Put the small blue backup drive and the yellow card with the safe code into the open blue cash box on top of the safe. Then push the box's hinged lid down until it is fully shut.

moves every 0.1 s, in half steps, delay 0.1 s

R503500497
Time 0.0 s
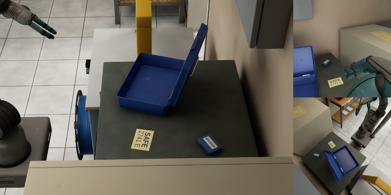C541 R431686542554573542560502420081t513490603i518589604m503590605e353721558

R520510492
R546526482
R579544470500502497500
R604560459
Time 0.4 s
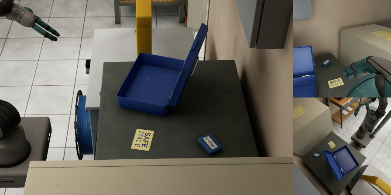C541 R434688540554573542560502420081t513490603i518589604m503590605e354721558

R620568455499504496500
R626574453499504496500
R627576451497504494500
R627576451497504494500
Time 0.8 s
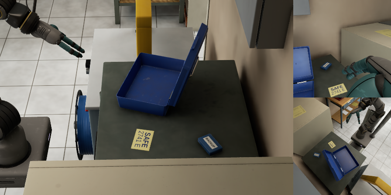C541 R453698533556572541559500419081t513490603i518589604m503590605e356719557

R629576450497504494500
R629576450499504496500
R629576450499504496500
R629576450499504496500
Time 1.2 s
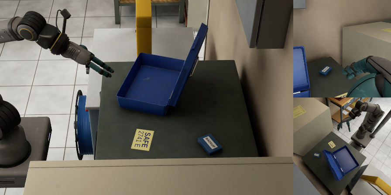C541 R473710526558571539558498418081t513490603i518589604m503590605e363716554

R627576451497504494500
R629574453499504493500
R629574453499504493500
R629574453499504493500
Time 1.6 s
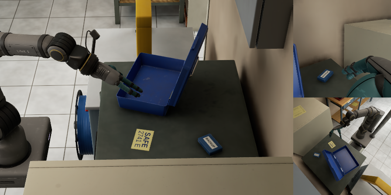C541 R493722518560570537556496417081t513490603i518589604m503590605e375713548

R629576450
R629576450499504496500
R629574450499506496500
R629574453497506494500
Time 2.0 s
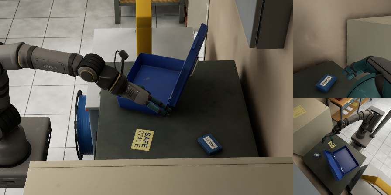C541 R513734511563569536554494416081t513490603i518589604m503590605e391713539

R624572454499504493500
R616568457499504493500
R600560460
R583548468
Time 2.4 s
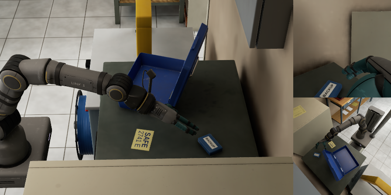C541 R533745504565568534552493415081t513490603i518589604m503590605e409720531

R559534478
hold
R514508495499502499500
hold
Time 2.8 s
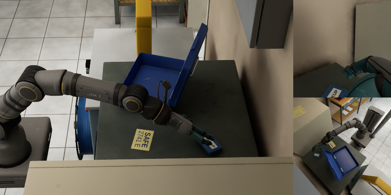C541 R542751500566567534552492415081t513490603i518589604m503590605e420727527

hold
hold
R521508496
R543518493
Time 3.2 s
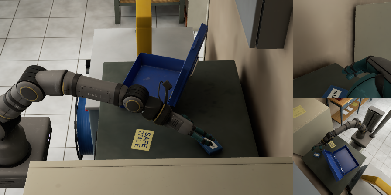C541 R542751500566567533551491415081t513490603i518589604m503590605e421727527

R553536492500498500500
R548548493
R531550495
R517542498
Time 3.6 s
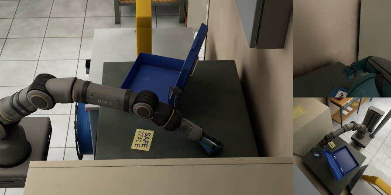C541 R550756499566567533552491415081t513490603i518589604m503590605e427734526

R509526497
hold
hold
R500500500
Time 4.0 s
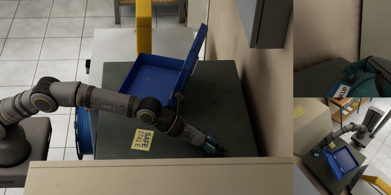C541 R551761499566567533552491415081t513490603i518589604m503590605e429736525

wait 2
Rt500505501i500495501m500494500
Rt500511501i500489501m500489500
Ri500489501m500488500
Rt500506500i500495500m500495500
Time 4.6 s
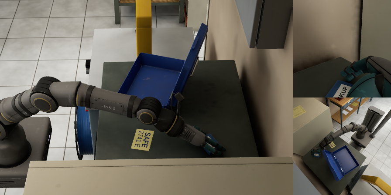C541 R551761499566567533552491415073t513496605i518581606m503582605e429736525

Rt500501500i500501500
Rt500508501i500496500m500498500
Rt501516501i500490501m500494500
Rt501522500i500486501m500492500
R493492501t501519500
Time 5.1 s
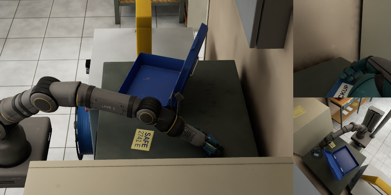C541 R551761499566567533552491415063t513502605i518575606m503580605e429736525

R482478504t500520499i499489499m500489499
R459464509t500519499
R430452516
R406448526
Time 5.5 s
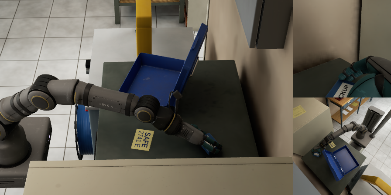C541 R549759499566567533552491415061t513503605i517574606m503580605e427733526

R387446535501502501500
R381448546500502503500
R381452557
R389456572498504504500
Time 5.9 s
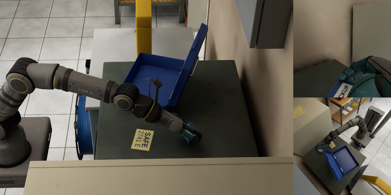C541 R533750504567567533551491415062t513502605i517574606m503579605e411720531

R396462585498504504500t500518499i500490500m501491500
R409470599498506504500
R425478612498506504500i500491500
R443486623498508507500t500517500
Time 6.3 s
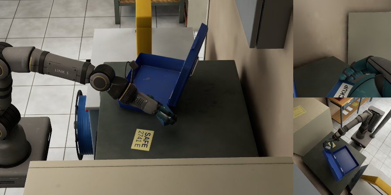C541 R516744517566568531550491414062t513502605i518574606m503579605e394713540

R458494630498508507500t500515500i500492500m501491500
R471500629497508506500t500514500i500493500m501492500
R480506621
R487508606497504503500t500515500i499492500
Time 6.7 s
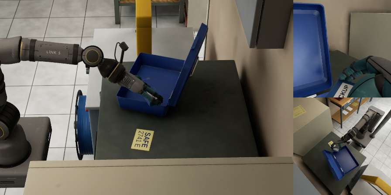C541 R508743537565571527546492412062t513502605i518574606m504579605e385712544

R490508589t500516500m500491500
R495506565500502503500
hold
R501502516t500517499
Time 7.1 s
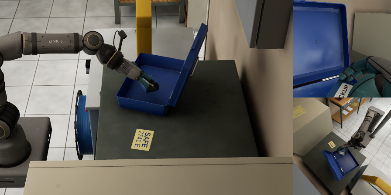C541 R505744552565572525544491411062t512502605i518574606m503579606e385712545

Rt500515499i500498500m501490499
Rt499510500i500503500m501491499
Rt499505500i500505500m501492500
Rt499503500i500506500m501492500
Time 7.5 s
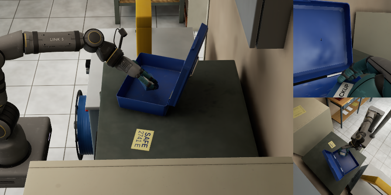C541 R505745554565572525544492411057t513505605i517568606m503582605e386712545

Rt499502500i500505500m501493500
Rt499502500
R502498496t500506500i500498500m501490500
Rt501512500i500493500m501489499
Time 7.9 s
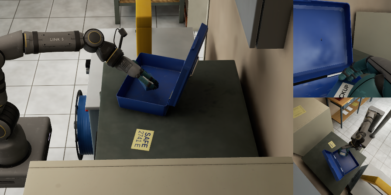C541 R505745554565572525544492411062t512502605i518574606m503581605e386712545

Rt501518499i500490499m501489499
R501500499t501517500i499494500
Rt500512500i499501500m500492500
Rt500508500i500506500m500492500
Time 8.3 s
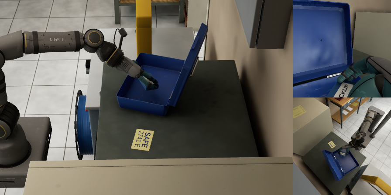C541 R506744554565572525544492411057t512504605i518567605m503581605e386712545

R501504499t500504500i500507500m501493500
R500526497t500502500i500506500m501493500
R500552497t500502500
R500570497t500502500m500494500
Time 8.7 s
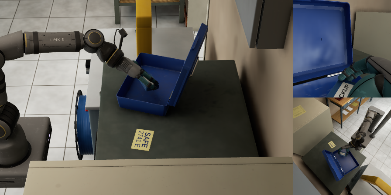C541 R506745554565572525544492411062t512503604i518573606m503581605e386712545

R500574500t500504501i500499500m500493500
R500564500t500508501i500497500m500493500
R500548500t500509501i500496500
R500528497t501514500i500494500m501492499
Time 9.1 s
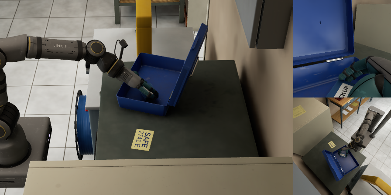C541 R506756554565572525544492411063t512501605i518574606m503579606e387713545

Rt501521499i500490500m501490499
Ri500489500
Rt501519499
R501500499t501517499i499491499
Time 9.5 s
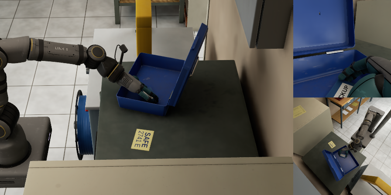C541 R505760554565572525544492411061t513502605i518574606m504579605e388713545

Rt501516500m500491500
Rt500508500i500496500m500496500
Rt500501500i500500501m500501500
Rt500499500i500501501
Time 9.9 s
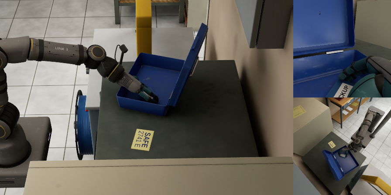C541 R505760554565572525544491411062t513501604i518574605m504579605e388713545

Rt500498500i500502500m500501500
Rt500498500i500503500m500502500
Rt500497500i500504500m500503500
Rt500492500i500510500m500508500
Rt500492499i500510499m500506500
Ri500508499
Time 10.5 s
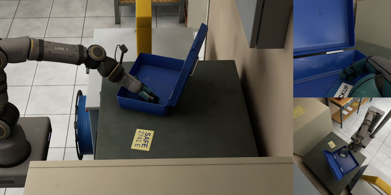C541 R505760554565572525544492411072t513497604i518579606m504584606e388713545

hold
Rt500499500
hold
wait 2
R500490497500498500500
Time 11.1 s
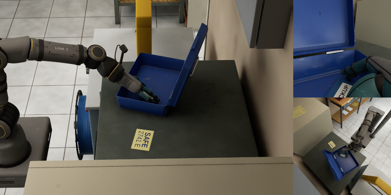C541 R505760554565572525544492411081t512491604i518586605m504588605e388713545

R500474494499492501500
R499458487497484503500
R498450480496474504500
R495448469496464504500
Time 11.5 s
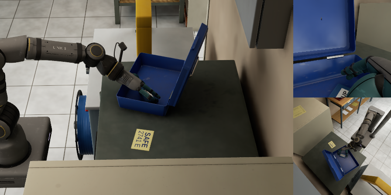C541 R505756553563573528549491413081t512491604i518586605m504588605e387713545

R494446459494456503500
R493448446493452501500
R492454436491452503500
R489464425491452503500
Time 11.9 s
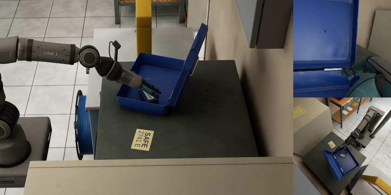C541 R504748547553575539567490427081t512491604i518586605m504588605e382712544

R487474413493450504500
R484484402494448503500
R483494392496448501500
R482504382496448501500
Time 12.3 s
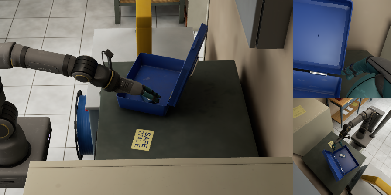C541 R501745533539578548584490447081t513491604i518586605m504588605e382712540

R480516376494450500500
R477524376496450498500
R476530385496454498500e593524464
R477532397497460500500
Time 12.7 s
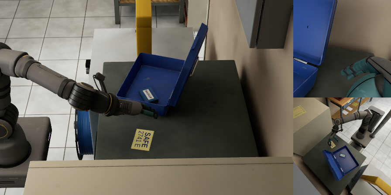C541 R497747514524580555596490472081t513491604i518586605m504588605e394713538

R481530416497468500500
R486522439499476501500
R491514464
hold
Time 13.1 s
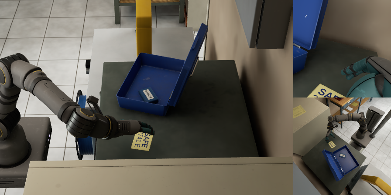C541 R494752502514581557599490490081t513491604i518586605m504588605e406718531

R499502496
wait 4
R501500501
hold
hold
R517510515t500507501i499496500m500496500
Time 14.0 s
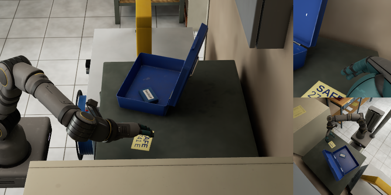C541 R493752501513581558599490491081t513491604i518586605m504588605e407719530

R532520528i499496500
R540538534t500507501i500497500m500496500
R537548531t500504500i500501499m500495500
R526548522
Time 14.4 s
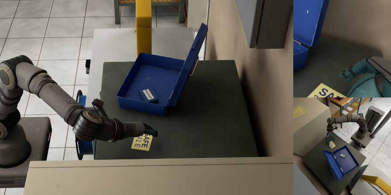C541 R498756504513581558599490491071t513498605i517579607m504584605e409719531

R517542512i500505499m500496500
R507528504t500510501i500500499m500497500
Rt500500499i500506498
Rt500499500i500501499m500499500
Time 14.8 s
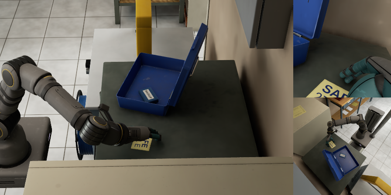C541 R500762506513581558599490491065t514502605i517580607m504579605e410720531

Ri500499499
Rt498497500
hold
R501502501499500499500t497504500i500498500m500495500
Rt498510500i500493500m500489500
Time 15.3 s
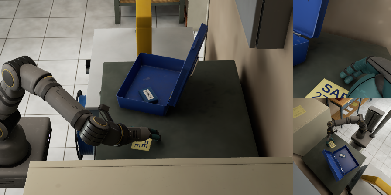C541 R500762506513581558599491491065t515501605i517579605m504579605e411720531

Ri500489500m500488500
Rt498510500i500489500m500488500
Rt498509500i500489500m500495500
Rt498508500i500496500m500495500
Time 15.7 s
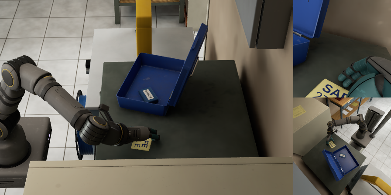C541 R500762507513581557599490491047t515509605i517569606m504568606e410720531

Rt498502500i500495500m499495500
Rt498498500m499498500
R500504500t498502499i500496499
Rt499507499i500495499m500497499
R500492503
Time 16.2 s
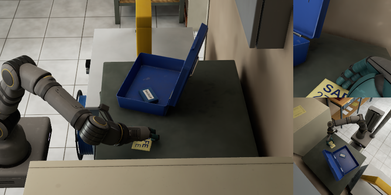C541 R500762507513581557599490491039t514513605i517562605m504566606e410720531

R503472506501502501500t499507499m500496499
R505444523503506500500
R506418544504512499500t499504499i500501500m500496499
R511408572506520497500t499501499i500502500m500496499
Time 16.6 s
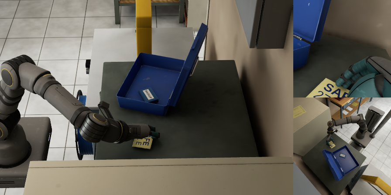C541 R501759508514581558599490490036t514514605i517558605m504567606e409719532

R517412600506526497500
R523428621504532499500
R527448637503538500500
R528468644500542500500
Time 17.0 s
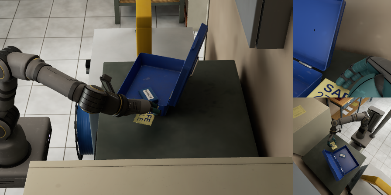C541 R503745521522579557597490478038t513513604i517560605m504566605e400715537

R530486648499544501500t500504500
R531498649497542500500t500505500i500499500
R531506652496540501500t500506500
R531512647497538500500t500507500i500498500m500496500
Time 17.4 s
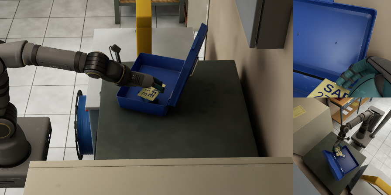C541 R508742544533580550589491456038t513513604i517560605m504566605e391713541

R530514637497536500500t500507499m500496499
R526514618499530499500
R523512597499524499500
R515508568500516497500
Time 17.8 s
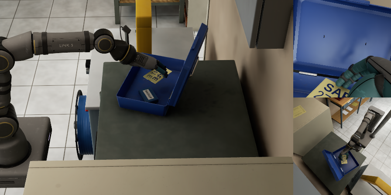C541 R513745567541581542579491440036t513514604i517558605m503568606e394714546

R510504537
Rt500503500i500501500m500495499
R503502503500502500500t500501500i500502500m500496499
hold
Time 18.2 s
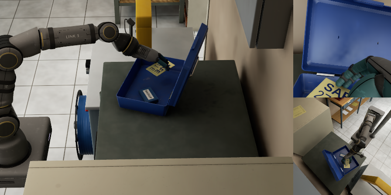C541 R515746575545581539575490434036t513514604i517558605m503568605e398715549

hold
Rm500497500
hold
hold
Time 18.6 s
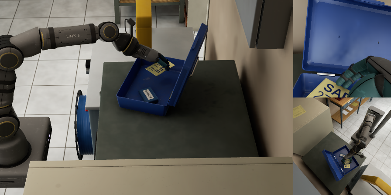C541 R515746576545581538574490434037t513513604i517560605m503567605e398715549

R500500497
R500500494
hold
hold
hold
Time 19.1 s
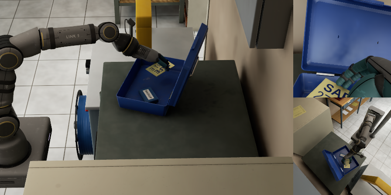C541 R515746575545581538574490434037t513513604i517560605m503567606e398715549

hold
R500526497
R500552497
R499574499
R500576500
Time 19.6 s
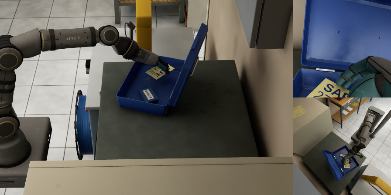C541 R515750575545581538574490434037t513513604i517560605m503567606e398715549

R501564499
R500546497
R500526497
hold
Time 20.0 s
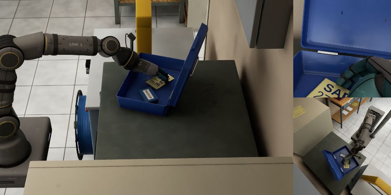C541 R515760575545581538574490434037t513513604i517560605m503567606e399715550

hold
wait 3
Rt499499500i500504501m500500499
Rt499493500i500511501m500506500
Rt499489500i500515501m500509500
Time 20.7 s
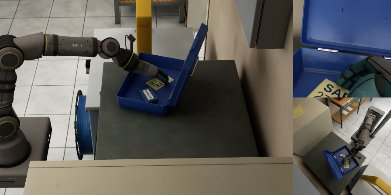C541 R515761575545581538574490434039t513513604i517562605m503567605e399715550

Rt499488500i500513500m500509500
Rt499490500
Rt499492500
Rt498494499
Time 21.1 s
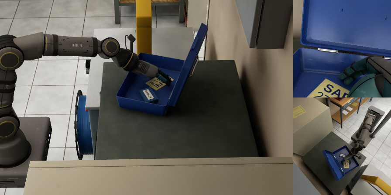C541 R515761575545581538574490434062t514502605i517576606m503576605e399715550

R501498499
R501484499497500500500
R503462494494500500500
R503432486486498497500t499501500
R504408475478496494500t500503501
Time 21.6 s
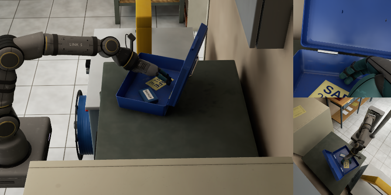C541 R515759575545581538574489434066t512498604i517577606m503576605e399715550

R505392465468492492500
R506384456461492490500t501503500
R507382449458492490500
R509382445455492490500
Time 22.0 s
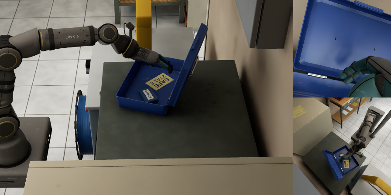C541 R515744570547584527576477439063t512501605i517577606m503577605e397715549

R512384439455492490500
R516386433454490492500
R521392426455490493500
R526400420455490493500
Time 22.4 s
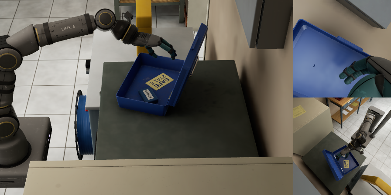C541 R517725560550586508577459451062t513502604i517577606m503577605e398715548

R532420417458490493500
R536440419462492492500
R537460426468492492500
R534476440475494494500
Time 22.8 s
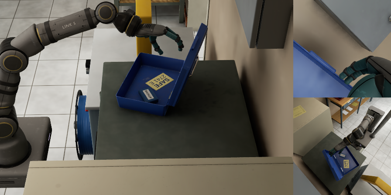C541 R522711547553584490578447466062t513502604i517577606m503577605e404716548

R525488460483496497500
hold
hold
hold
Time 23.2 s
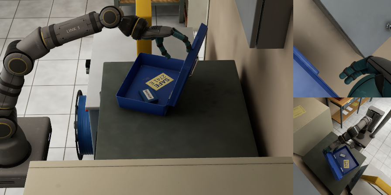C541 R526708540556581482577441475062t513502604i517577606m503577605e408718547

hold
R521512491
R543524484
R557534479
R557540479
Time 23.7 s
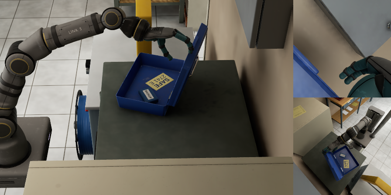C541 R529709539556581482577441475062t513502604i517577606m503577605e410719547

R543544484
R524546491
R504540499
R486532505
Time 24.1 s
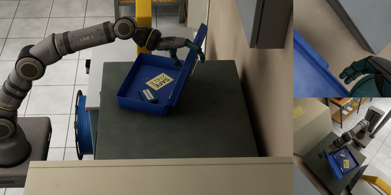C541 R536716536556581482577441475062t513502604i517577606m503577605e416722546

R466514510
R449496516
R430484519
R419480525
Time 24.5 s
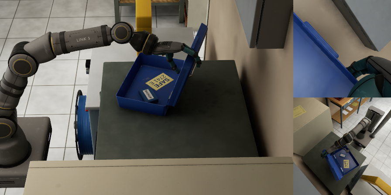C541 R533720537556581482577441475062t513502604i517577606m503577605e410719547

R406484528
R400492531i500497500
R397504531
R400514531i501496500
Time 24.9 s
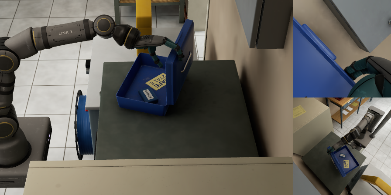C541 R519717542556581482577441475063t513502604i517579605m503577605e396714545

R410524527
R423536523
R434554521i500501500
R441572520
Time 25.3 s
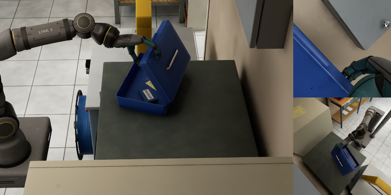C541 R503720546557581482577441475061t513502604i518575605m503577605e381712540

R451584516
R459586512t500501501
R469580508
R473568509e479504489
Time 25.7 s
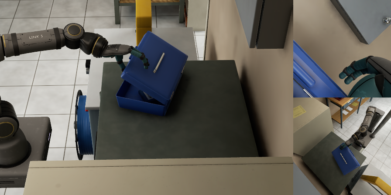C541 R495732549557580482577441475063t513501604i518576605m503577605e373713538

R470550509t500503500
R461534512
R453524514t499504500
R449520516
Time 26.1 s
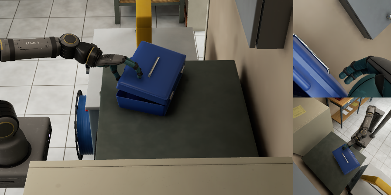C541 R489741551556581482577441475063t513501604i518576605m503577605e369714536

R453524514
R461530512t501500500
R474534508t501499500
R487534504
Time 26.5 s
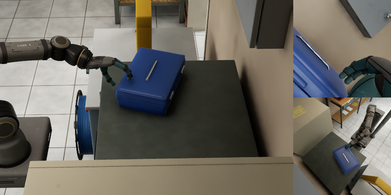C541 R481745554556581482577441475060t512504605i518576605m503577605e363716534

R497526500t500499500
hold
hold
hold
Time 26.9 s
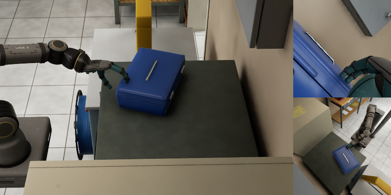C541 R479749554557580482576440475063t513503605i518578605m503579605e362716534

Rm500496501
Ri499497501
R503494497t500494500i499503501m500502501
R501472499t500488499i499507500m500509501
R497440500t500488499i499510499m500512501
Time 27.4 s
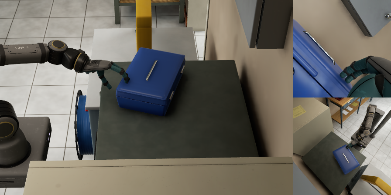C541 R479749554557580482576440475068t513500605i517580606m503580605e362716534

R490406501i500509498m500509500
R484388504i501504499m500503499
R482384504
R482396504e505500485
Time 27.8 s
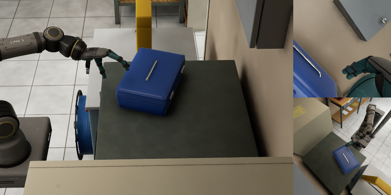C541 R478735555556581482577441475081t513490603i518589604m503590606e361717532

R484412504
R489436503
R494462500
hold
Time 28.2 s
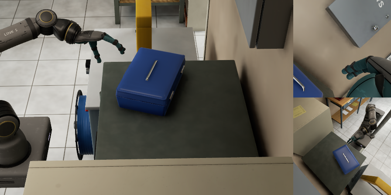C541 R475721555556581482577441475081t513490603i518589604m503590605e361717530

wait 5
R503500500
hold
hold
R504500499
hold
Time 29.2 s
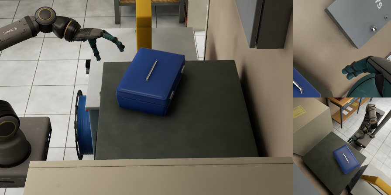C541 R475720556556581482577441475081t513490603i518589604m503590605e362717530

hold
hold
R501500499
hold
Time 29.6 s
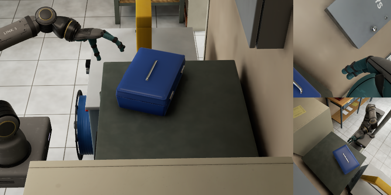C541 R475720556556581482577441475081t513490603i518589604m503590605e362717530

hold
hold
hold
hold
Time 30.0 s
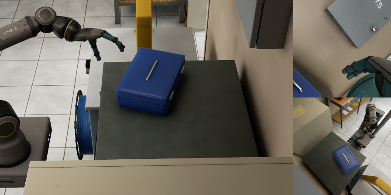C541 R475720556556581482577441475081t513490603i518589604m503590605e362717530

done
